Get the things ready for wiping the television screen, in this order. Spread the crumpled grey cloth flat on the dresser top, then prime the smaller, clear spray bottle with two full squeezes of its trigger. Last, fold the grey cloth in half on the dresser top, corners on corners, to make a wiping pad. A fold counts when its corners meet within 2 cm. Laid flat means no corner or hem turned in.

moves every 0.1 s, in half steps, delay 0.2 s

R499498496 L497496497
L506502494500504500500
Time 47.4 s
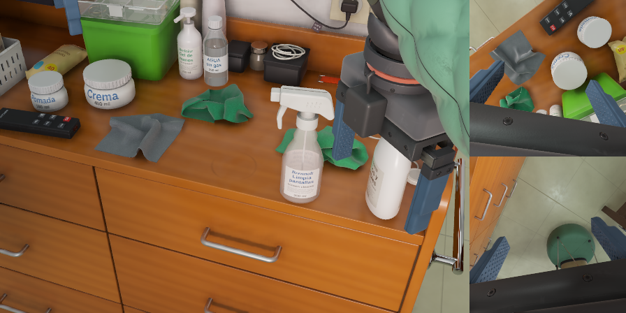C539 R536593351500600500544500410110e546558226 L428603471500600500456500590110e309568431

L518514490500512500500
L534528486500522500500
L548536483500530500500
R500496497 L557540480501532499500
L558540479501534499500
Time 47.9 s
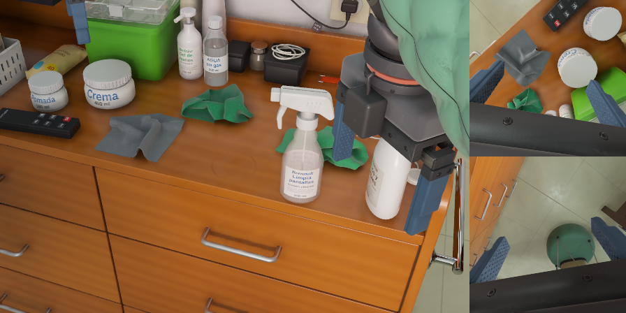C539 R536594351500600500544500410110e546558226 L433607469500600500467500594110e312567432

L557540480501534499500
R497496497 L557540480500534500500
L558542482500534500500
L559542480500536497500
L558542482500534497500
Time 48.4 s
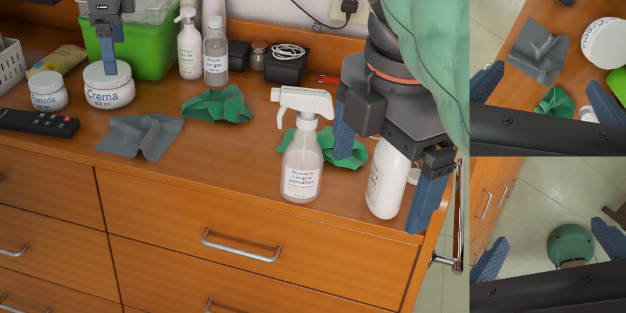C539 R536593351500600500544500410110e546558226 L450620465499600500500500600110e327556434

L557540480501534499500
L551534483501530499500
L540526486500524500500
L524516490499516499500
L508504494
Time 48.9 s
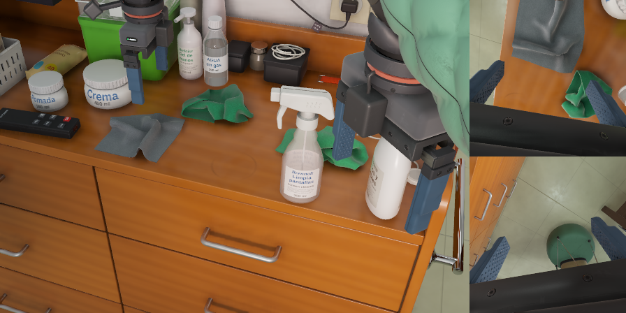C539 R536593352500600500544500410110e546558227 L463631461500600500526500597110e340551436

hold
hold
hold
L500496497
R500498497
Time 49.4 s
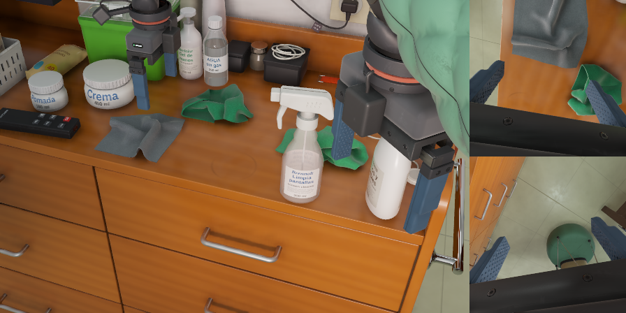C539 R536593351500600500544500410110e546557226 L465632460500600499531500595110e343550436

L499492496
hold
hold
hold
L500514497
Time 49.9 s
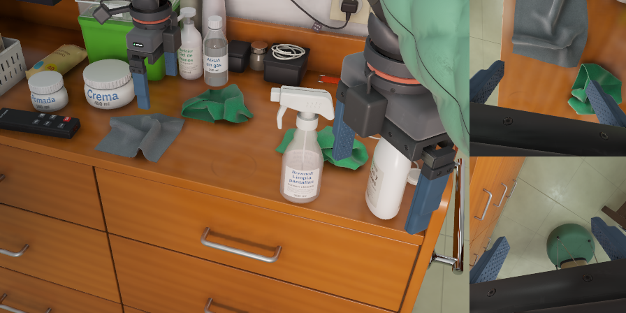C539 R536593351500600500544500410110e546558226 L466632460500600500530500595110e343550436

L501536496503500500494
L504562496
L507574496500500500491
L506580494
L506576494
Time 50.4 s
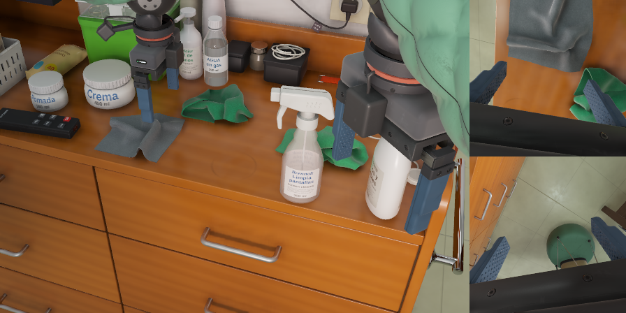C539 R536593351500600500544500410110e546558226 L467643460500600500530500595101e347552437

L501560496
L500540497
L499528496
L499522496
L499512499
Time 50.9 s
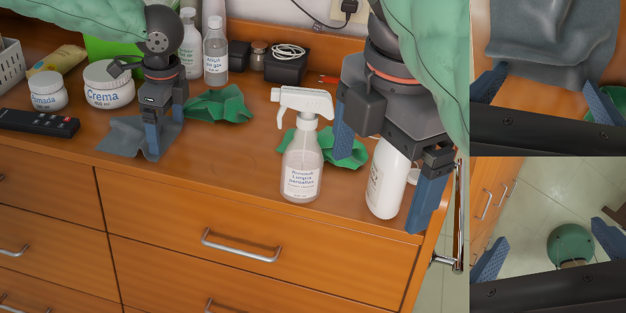C539 R536593352500600500544500410110e546557226 L468658459500600500531500595101e351555439

hold
hold
hold
R499502507506494497500 L501506496501500501509
R496506516511488492500 L506502494
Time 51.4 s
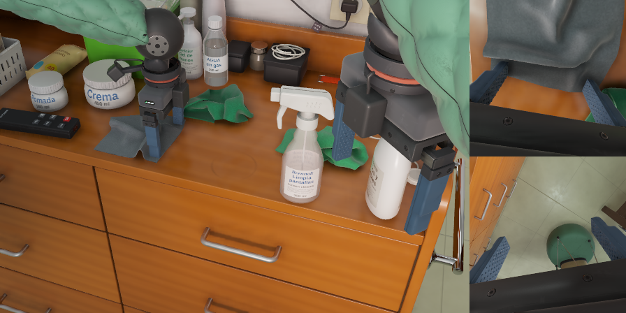C539 R536593351500600500544500410110e546558227 L468659459500600500531500595101e352556439

R492512525517484489500 L518502490
R492512531523480486500 L527502487
R492514534524476484500 L534502483
R492516534524476484500 L535502482
R487516535524476484500 L542502480
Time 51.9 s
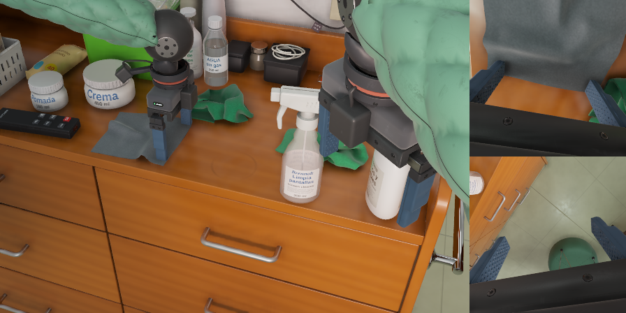C539 R535597358508599513556507417110e547560226 L472659458499600500531500595109e356554439

R489514537524478484500e506524503 L549502479
R489514537524478484500 L557502475
R490514535524476484500 L558500476
R487514535525476483500 L551488477
R487514535527476484500 L537472483501502499500
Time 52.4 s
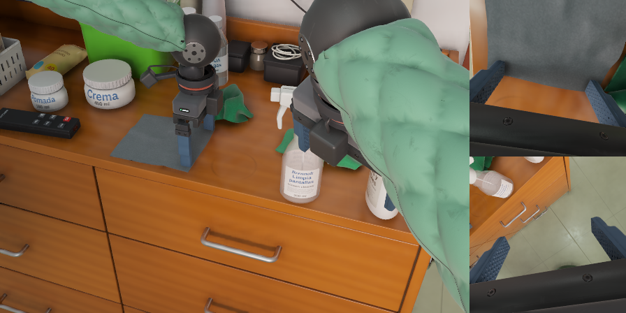C539 R532602369517591538575513435110e549567225 L486659452499600500531500595110e372549437

R486512534525476486500 L514452494500512497500
R484512535524476484500 L500438503500522497500
R484510535524478484500e506538508 L492446511500530500500
R486514534524478484500 L489458514501536501500
R489514534524476484500 L492468514500538500500
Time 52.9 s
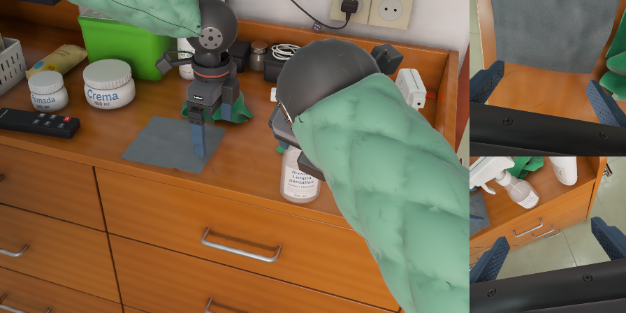C539 R529606378518579558587514454110e550574224 L490650452500600500541499591110e373547436

R489516534524476484500 L490472513500540500500
R487512533524478484500 L489474514500538500500
R484512533524476484500 L487470516500538500500
R484510533524476484500 L489470514500538500500
R484512530524478484500e501548510 L490472513501538501500
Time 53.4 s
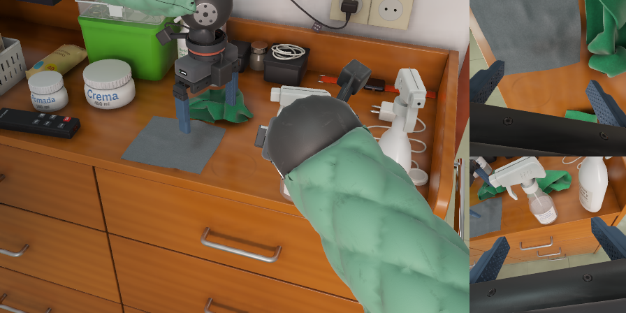C539 R526610388514563577597508475110e552584224 L488642456500600500570500572110e368548437

R486512525521482487500 L490472513501538501500
R489506520517486492500 L489470514500538500500
R493500510510492496500 L489470514500538500500
L489472514500538500500
L489472514500538500500
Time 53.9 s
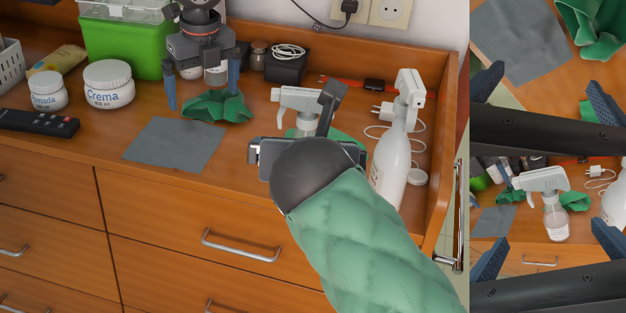C539 R523613395506547588600500493110e552595225 L485636460500600500590500544110e364550438

L489472514500540500500
L489472514501540501500
L490472513501538501500
L490472513500538500500
L489470514500538500500
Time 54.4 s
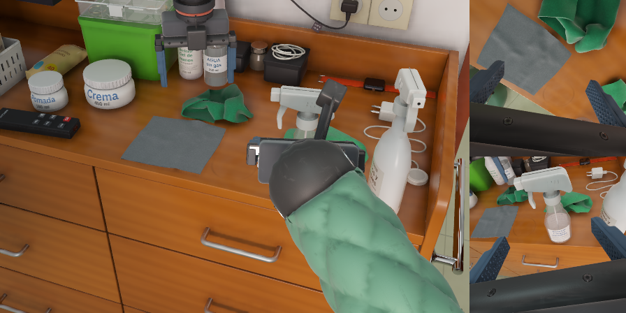C539 R523613395506547588600500493110e552596225 L483629465500600501600500509110e360551438

L487470516500538500500
L490472513500536500500
L493476510500532500500
L493480507500524500500
L494488503500512500500
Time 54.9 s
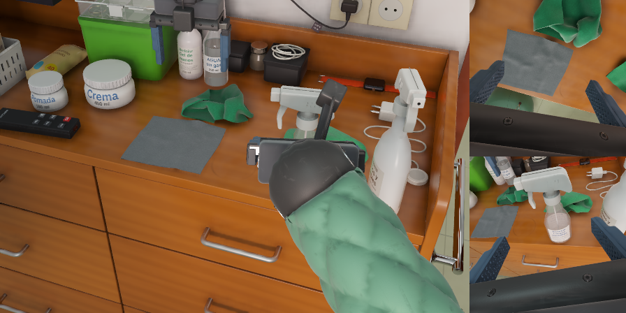C539 R523613395506547588600500493110e552596225 L481623469500600500597500476110e358552438

hold
hold
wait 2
R499494496
hold
R499494496
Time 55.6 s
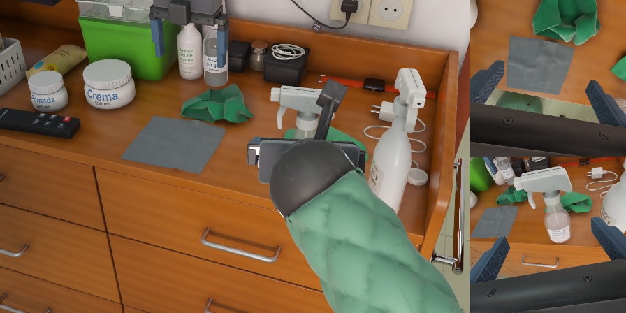C539 R523613395506547588600500493110e552596225 L480622470500600500595500468110e357552438

hold
hold
R500504508507500499497
R500512523516502499491
R500522537525502497500
R500526545534504497494
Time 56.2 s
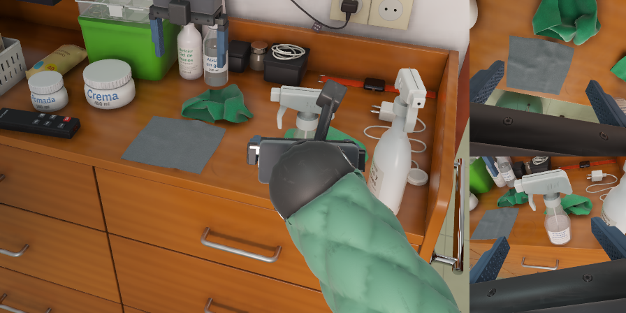C539 R523613396507544590600500493102e552597225 L480622470500600500595500468110e357552438

R500528551537504497500
R501526552534504497495
R500520557528504497500 L497494497
R501516558524504499500
R504506555516502499500
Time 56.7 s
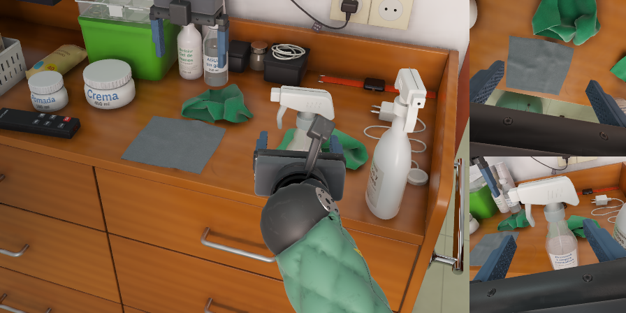C539 R524621409510518598599500490090e548627233 L480622470500600500595500468110e357552438

R506504551507500499495e476520555
R504496549e483494554
R503498545e483494551
R501496527e489494534 L500496497
Re494498517
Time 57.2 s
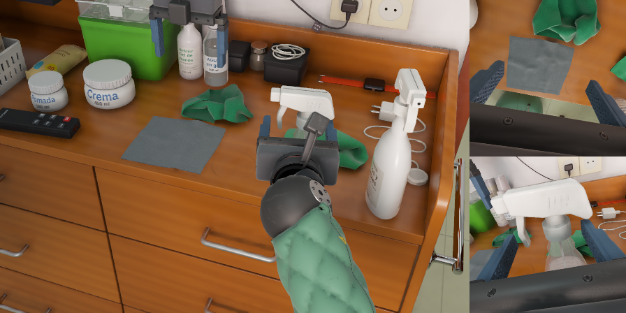C539 R525623425511509599599500489085e540640248 L480621470500600500595500468110e357552438

hold
hold
R499496499501502501479
Re496500510
R497498497500500500500
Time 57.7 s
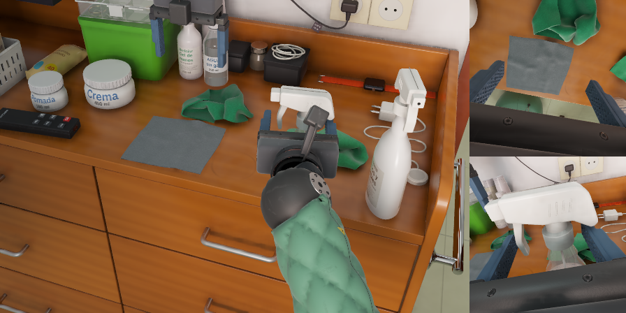C539 R525623426511509599599500489085e539640249 L480621470500600500595500468110e357552438

L497496497
R500496497500500500488
R501496499
R503496497500500500490
R504496496500500500490
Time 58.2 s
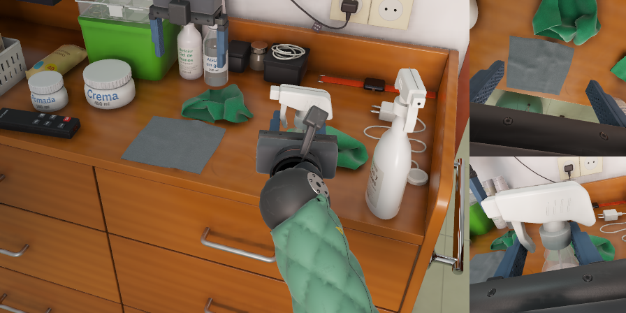C539 R525623427511509599599500489055e539639249 L480622470500600500595500468110e357552438

R504496496500500500490
hold
R500496497
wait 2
R494496497500500500514
R490496499501500501520
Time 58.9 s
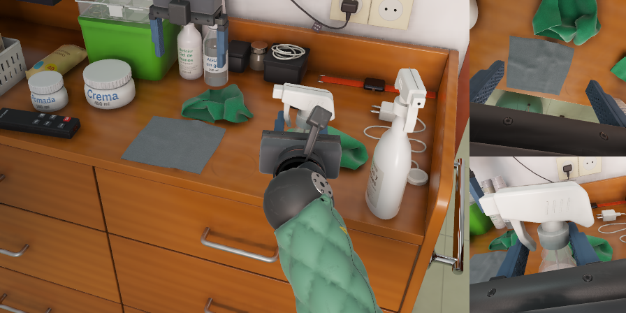C539 R527623426511509599599500489050e540639249 L480622470500600500595500468110e357552438

hold
R496496499
hold
hold
hold
hold
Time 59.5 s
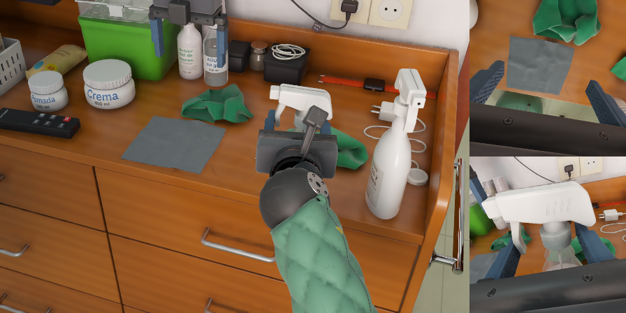C539 R525623427511509599599500489070e539640249 L480622470500600500595500468110e357552438

R499496496500500500494
hold
R500496497
hold
R500498497501500499488
R503498497
R503496497500500500490
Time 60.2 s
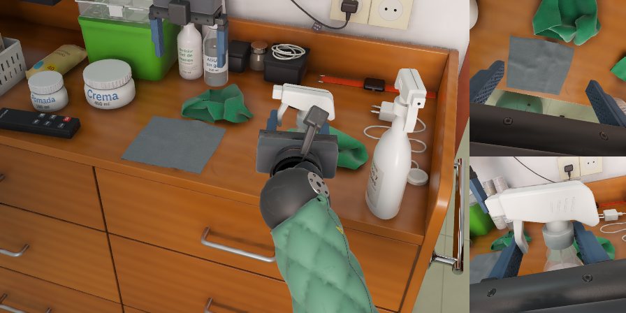C539 R525623426511509599599500489064e539640249 L480622470500600500595500468110e357552438

R506496497500500500490
R503496497500500500490
hold
hold
R494496497500500500510
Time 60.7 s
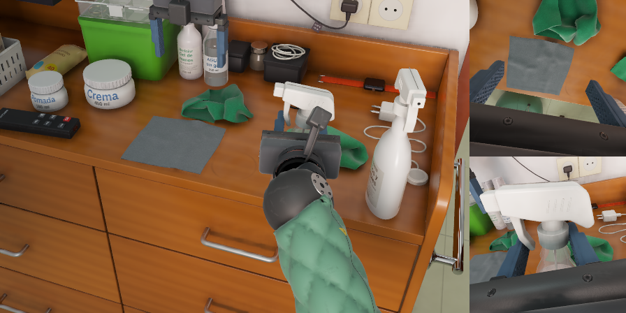C539 R527623426511509599599500489050e539640249 L480622470500600500595500468110e357552438

R493496499500500500529
R493496499
R494496497500500500540
R496496496500500500540
R497496497500500500540
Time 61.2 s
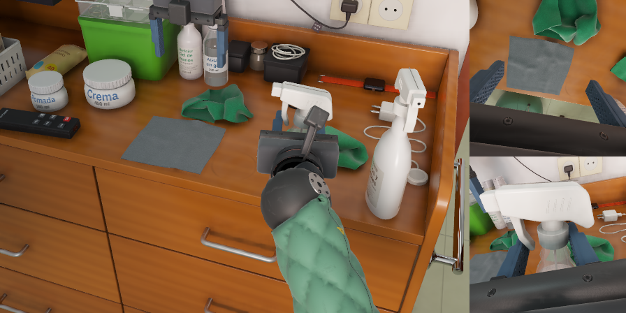C539 R526623427511509599599500489049e539640249 L480622470500600500595500468110e357552438

R499496499501500501540
R499496499500500500525 L500496497
hold
R499496496500500500500
hold
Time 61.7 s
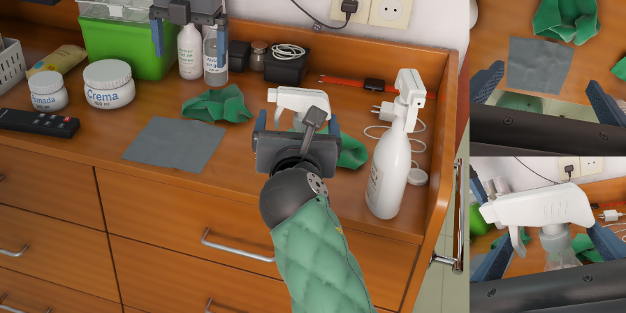C539 R525623427511509599599499489098e539640249 L480622470500600500595500468110e357552438

hold
hold
R496496479
R493496456
R489496432
R482498422500500500495 L499494496
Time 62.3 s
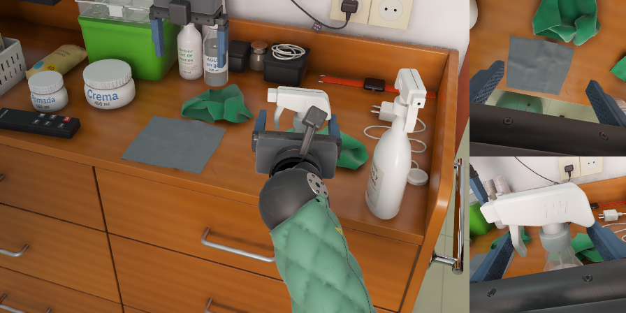C539 R525623424512509599599500488098e540641246 L480622470500600500595500468110e357552438

R463504432496500501500
R441510452492502503491e501510484
R421516492489504503500e490506527
R408522521484506501492
R405522538483506503500 L499496499
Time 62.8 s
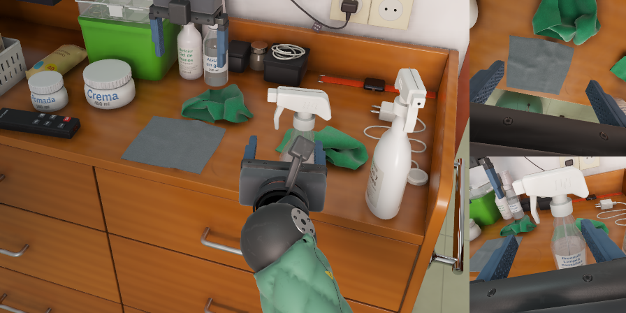C539 R515624409513513598599501487085e541645238 L480621470500600500595500468110e357552438

R404522537483506503492 L497498497500500500488
R404522537483506503500e465498586 L496508496
R405522535483506503492e463492585 L496522496501500501468
R402522538482506504500e458490591 L492540497
R407522537483506506490e452496588 L492552497501498499477
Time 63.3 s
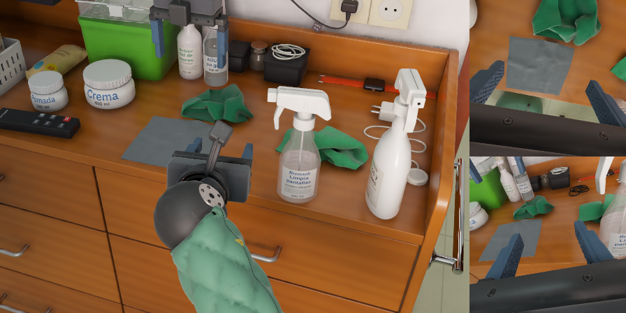C539 R494631418517526595598501482069e535646254 L480623470500600500595500468102e357553439

R407524540482506504500e448496589 L490558499
R415528540480506503483e446490588 L492556497500498500478
R438536548477508503500e446484585 L492556497
R469546551475510506490 L492554497500498500488
R493546547477508506500 L492548497
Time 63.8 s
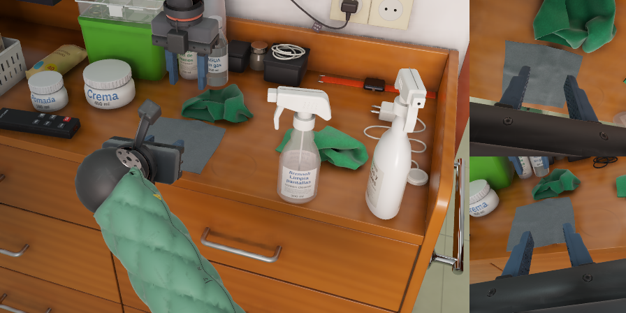C539 R470638429520542588597501477034e524643276 L478637470500600500595500469036e357557440

R504536535482506504500 L493534496
R507516516490504501500 L496516496
L499502496
hold
R499496499500500500500
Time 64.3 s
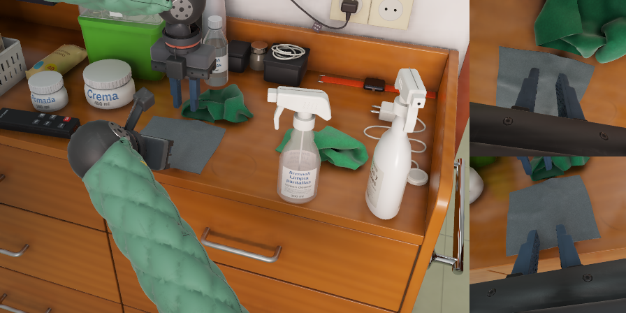C539 R467648440524557578596500471024e515640288 L477648470500600500595500470024e357560441

L499498499
R500510503 L497512497
R501520507 L499524496
R503528511 L499532496
R504526510e489512506 L501532496
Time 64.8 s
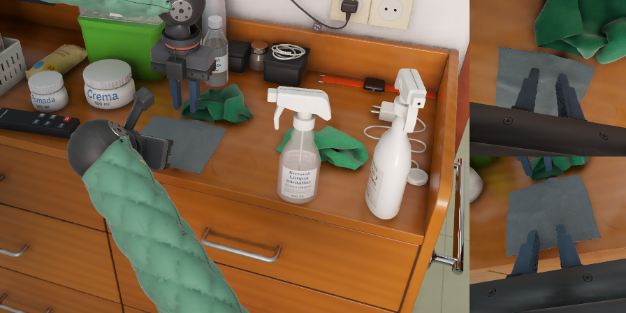C539 R467649440524557578596500471024e515641289 L476649470500600500595500470024e357561441

R503526508e487512507 L499532496
R503524508e487512507 L499530496
R501514504 L499516496
L497504497
hold
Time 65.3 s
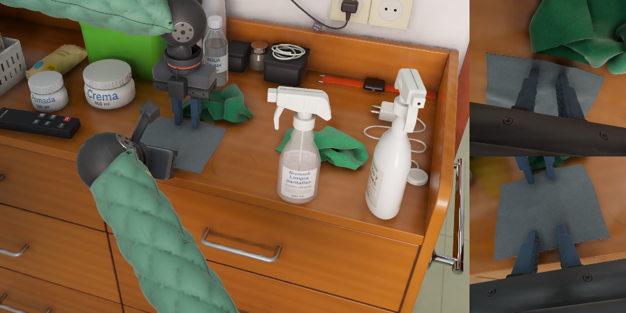C539 R468657443524557578596500471024e513644289 L477658470500600500595500470024e359563442

R500504500499502501490 L499502499500500500490
R500504500499502501490 L499502499500500500490
R500504500499500501490 L499502499500500500490
R501504499499500501493 L497502497500500500493
R501504499499500499493 L497502497500500500493
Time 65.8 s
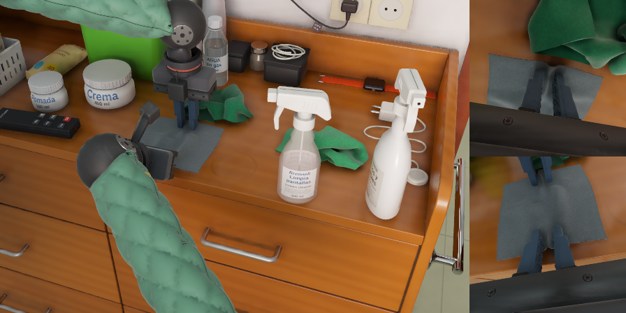C539 R468657443525557578595500470014e512644290 L477659469500600501595500470014e359563442

R501504499499500499495
L499502499500500500495
R501504499499500501500
hold
hold
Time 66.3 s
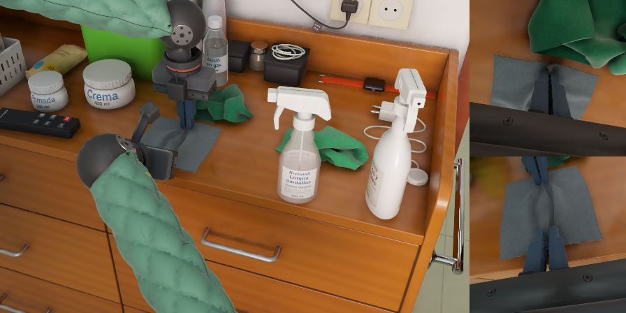C539 R468657443524557579596500470003e512644289 L477659469501600501595500470002e359563442

hold
L497502497
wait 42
R501486499 L497482497
R501466499 L496464499
R496450499 L496448499
R492446497e497470517 L493444499
R483444500 L486444500
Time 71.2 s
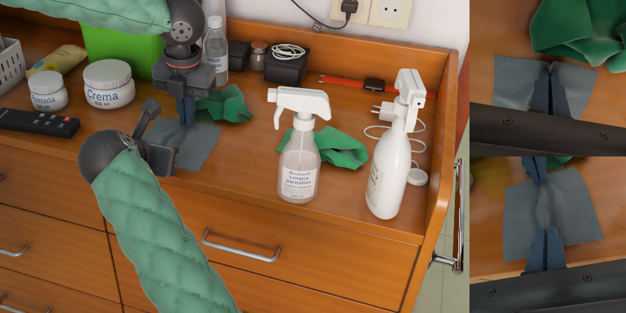C539 R469654444524557578595500470002e513643290 L477656470500600500595500470002e358563442

R480448503 L480448503
R475450506 L475450506
R475454506 L473454507
R480470503 L480470503
hold
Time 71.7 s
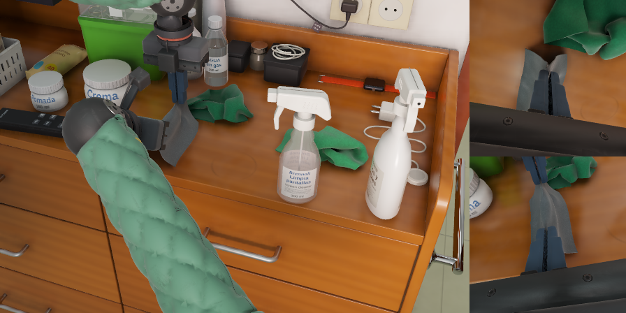C539 R465641445524558578595500470002e512636294 L473643471501600501595499470002e352561441

hold
L500498497
R500496497
hold
L497496497
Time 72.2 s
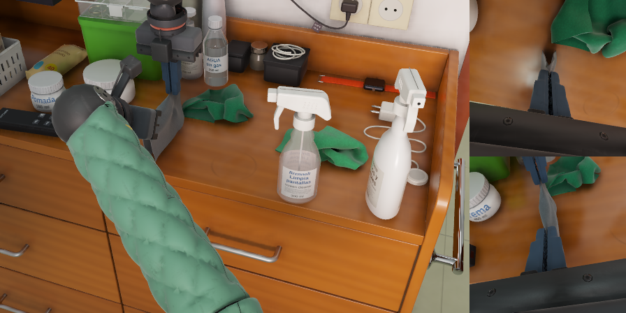C539 R462638445524558578595500470002e511634296 L471640471500600500595500470002e349561440

R497498497 L497496497
hold
hold
R500496497
hold
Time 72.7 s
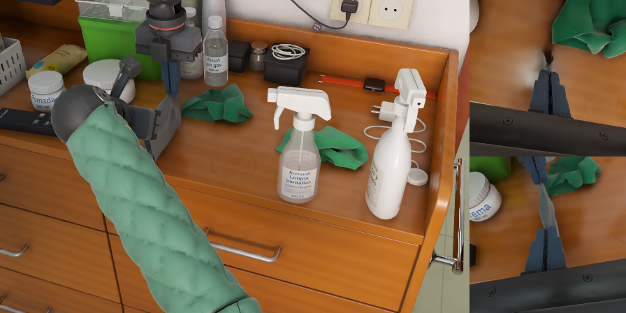C539 R462638445524558578595500470002e511634296 L470640471500600500595500470002e349561440

hold
hold
hold
hold
hold
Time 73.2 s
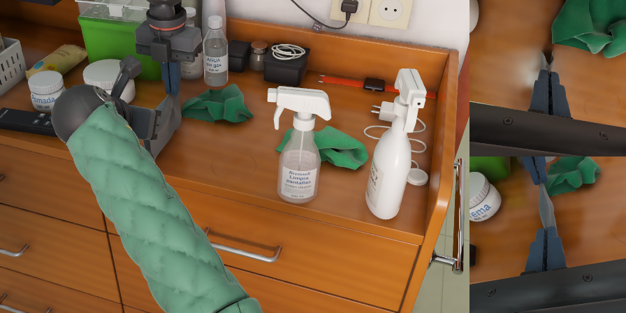C539 R462638445524558578595500470002e511634296 L471640471500600500595500470002e349561441

hold
hold
hold
hold
hold
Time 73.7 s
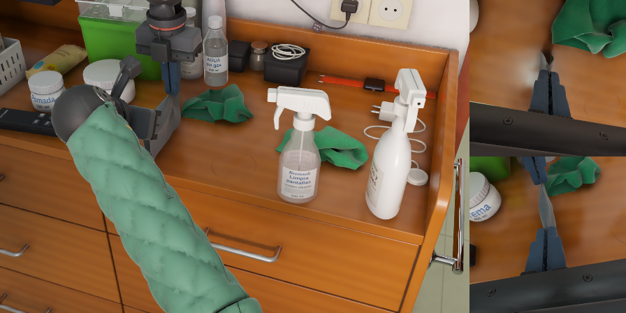C539 R462638445524558578595500470002e511634296 L471640471500600500595500470002e349561441

hold
hold
hold
hold
hold
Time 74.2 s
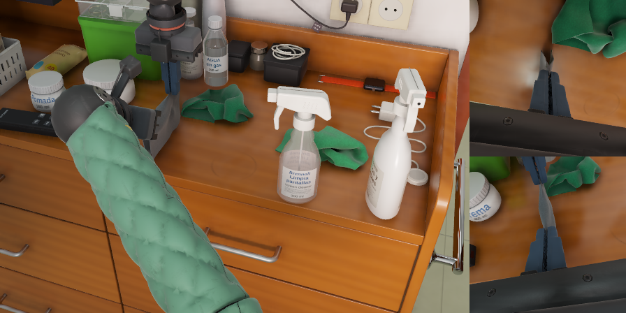C539 R462638445524558578595500470002e511634296 L471640471500600500595500470002e349561441

hold
hold
R501498496 L501496496
R516508493501502501500 L514506492500500503500
R531518489503504506500e507520484 L528518489501500504500e557494503
R540526486504506510500e510528479 L538526484506500506500
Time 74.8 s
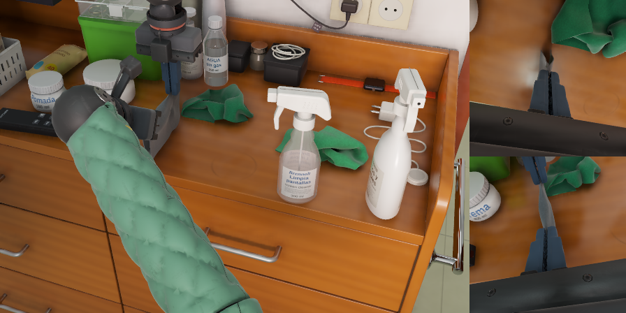C539 R463638445524558578595500470002e511634296 L471640471500600500595500470002e349561441

R540528483506508511500 L538528484507500507500
R535526484507510513500 L537522486508500508500
R534522486507512516500 L534522486507500510500
R537524486508512517500 L534522486508500511500
R535522487508512517500 L533522487508500511500
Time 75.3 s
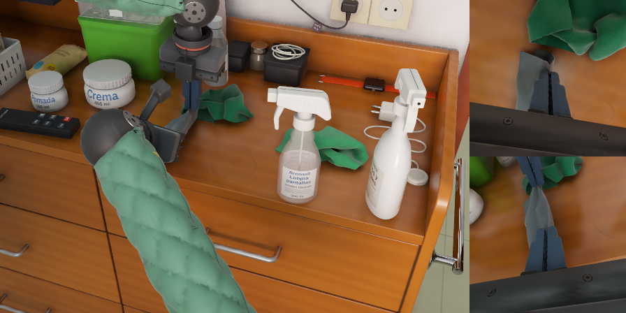C539 R472646442524556579593511464002e514641289 L480647468493600505595508470002e363557440

R535522487508514517500 L533520487508500511500
R534520486508514517500 L531518486508502511500
R534518486508514517500e494538480 L531516489508502511500
R530516487508512517511e494534483 L528514489508500511512
R520508492507508513500 L520508492506500508500
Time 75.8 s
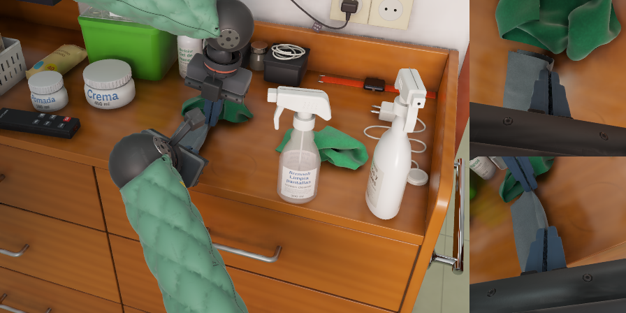C539 R482652439525555580585528455002e514653282 L489654465483598512593520470002e380552438

R510504493504504507500 L508502494504500504500
R501494496 L501494499
R500492497500502500505 L499492496501500501504
R499492499 L499492496
R500494497 L500492497
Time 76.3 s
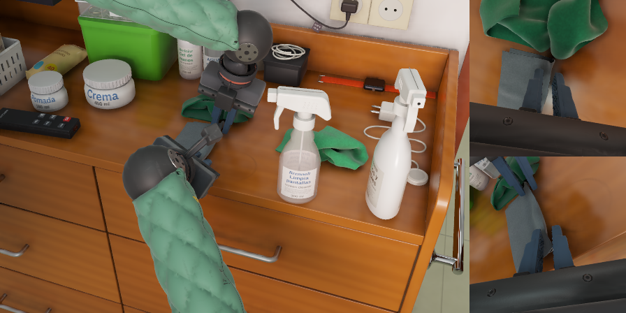C539 R486654438525553581580536452018e514658279 L493656464478596516592526471018e390551436

R500494497
hold
hold
hold
R499492499499492490500 L499492499497500492500
R496486499494486480500 L500486497496500484500
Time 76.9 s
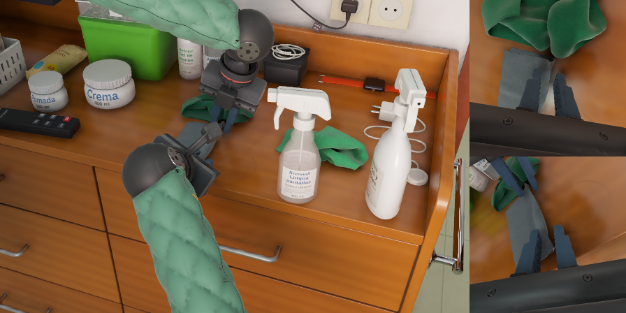C539 R486654437525553581580536451018e514658279 L493655464478596516592526471018e390550436

R496482499492484475500 L497482497496500482500
R496482499492484475500 L499482496496500482500
R499482499493484476500 L497484497494500483500
R496484499493484476500 L500482497494500483500
R496484499493484476500e516454507 L500482497494500483500
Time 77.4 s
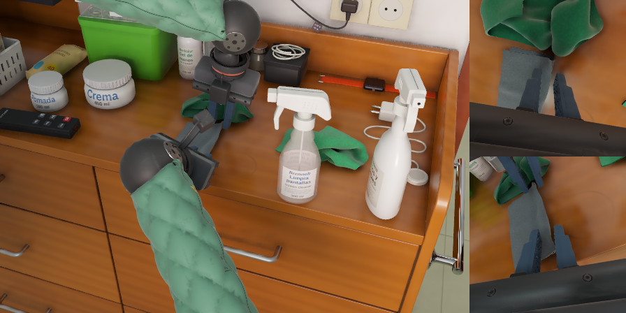C539 R486651438525553581590518460018e519649280 L493653464491599512595513471018e379553438

R497482497494484477500 L499484499496500484500
R497488497494490486500 L499488499497500489500
hold
R500498497500500500500
hold
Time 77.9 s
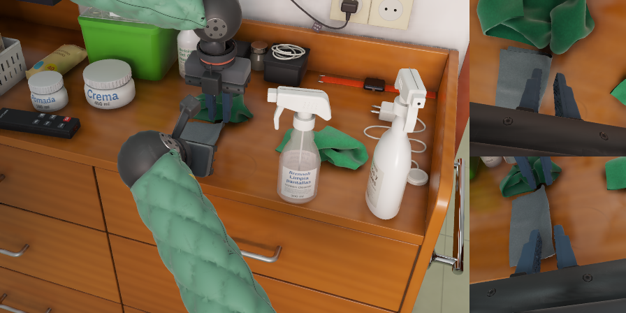C539 R485648438525554581595500470018e522640280 L493650464503600508596500470018e372555440

R500496497
L497496497
R499496499
R490502501 L492502500
R479512507 L479512504
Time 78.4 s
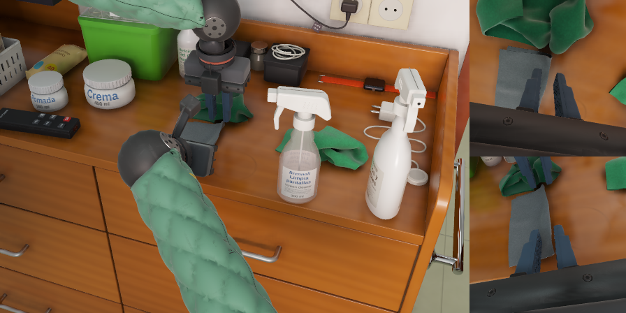C539 R485648438525553581595500470018e522640280 L493650464503600508596500470018e372555440

R476522507 L476522504
R484526504 L484526501
R499526499 L497526497
R507524496 L506524494
R507518496 L506518494
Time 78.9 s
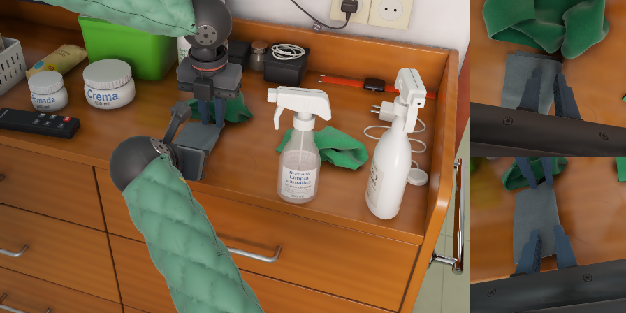C539 R481653440525553581595500470018e519643282 L490654465503600508595499470018e369558440

hold
hold
hold
L499498499
R499486496500500500503 L499482499500500500503
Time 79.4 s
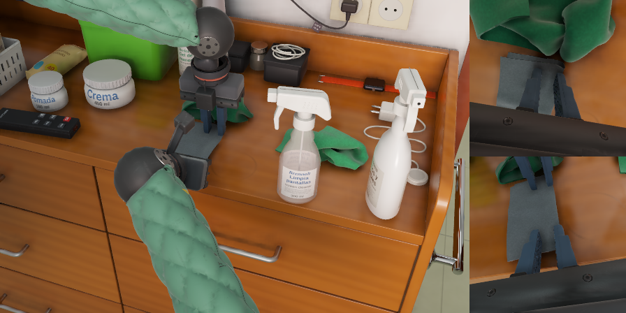C539 R482656439525553581595500470018e519646281 L491658465503600509596500470018e371558441

R499460496500500500503e503478508 L497456497
R493444487500500500526e507470507 L496430499499500501526
R484448470e510478499 L490416499496500501500
R480466458500500500527 L487414501496500501528
R480478455 L487420501494500503500
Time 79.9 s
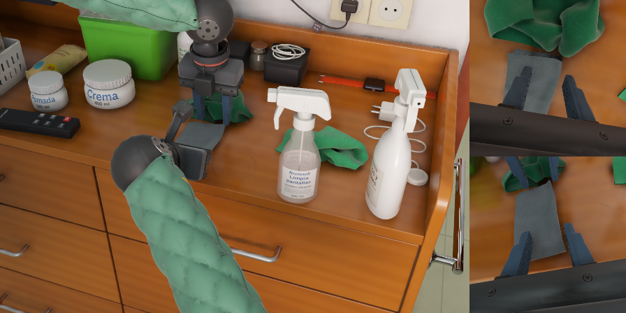C539 R482649438525553581595500470044e521642281 L490649465503600507596500470044e369556440

R480484455500500500530 L489424503494500503531
R480486455 L489426503493500501500
R482486459500500500519 L489434503494500503519
R486486466 L490444501496500501500
R490490476 L493462499
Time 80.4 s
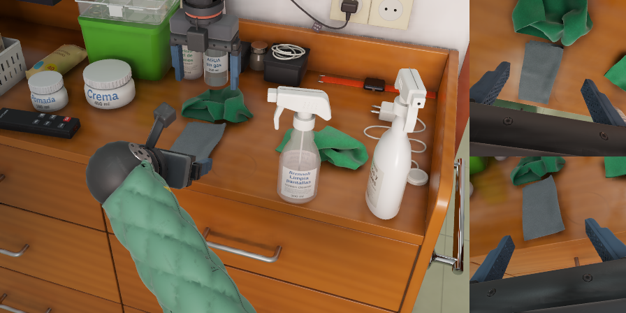C539 R477645426525553581595500470106e524642276 L487630466501600502595499470107e364552439

R494494489 L496482499499500501500
hold
hold
hold
hold
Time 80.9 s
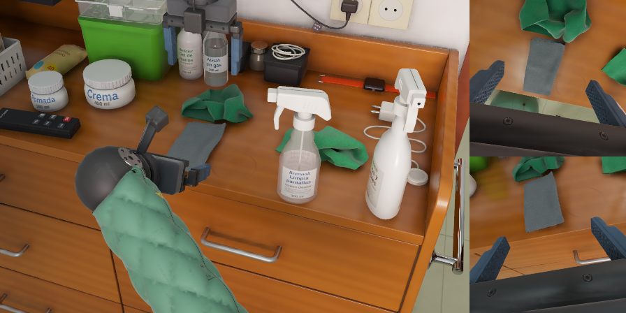C539 R475643423525553581595500470110e525642274 L486624467500600500595500470110e363550438

hold
hold
hold
hold
hold
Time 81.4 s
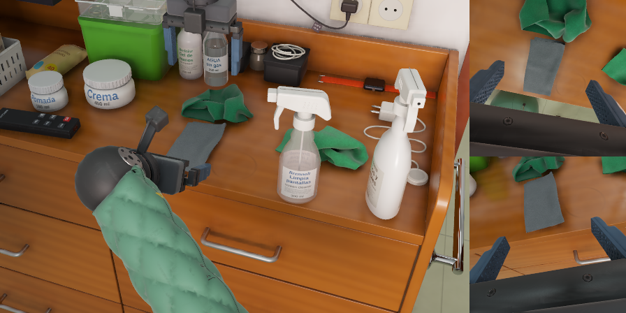C539 R475643423525553581595500470110e525642274 L486624467500600500595500470110e363550438

hold
hold
hold
hold
hold
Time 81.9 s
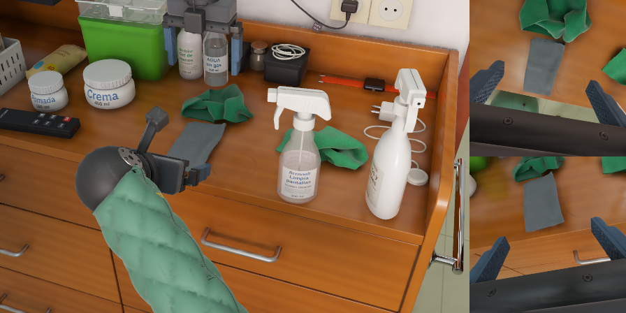C539 R475643423525553581595500470110e525642274 L486624467500600500595500470110e363550438

done
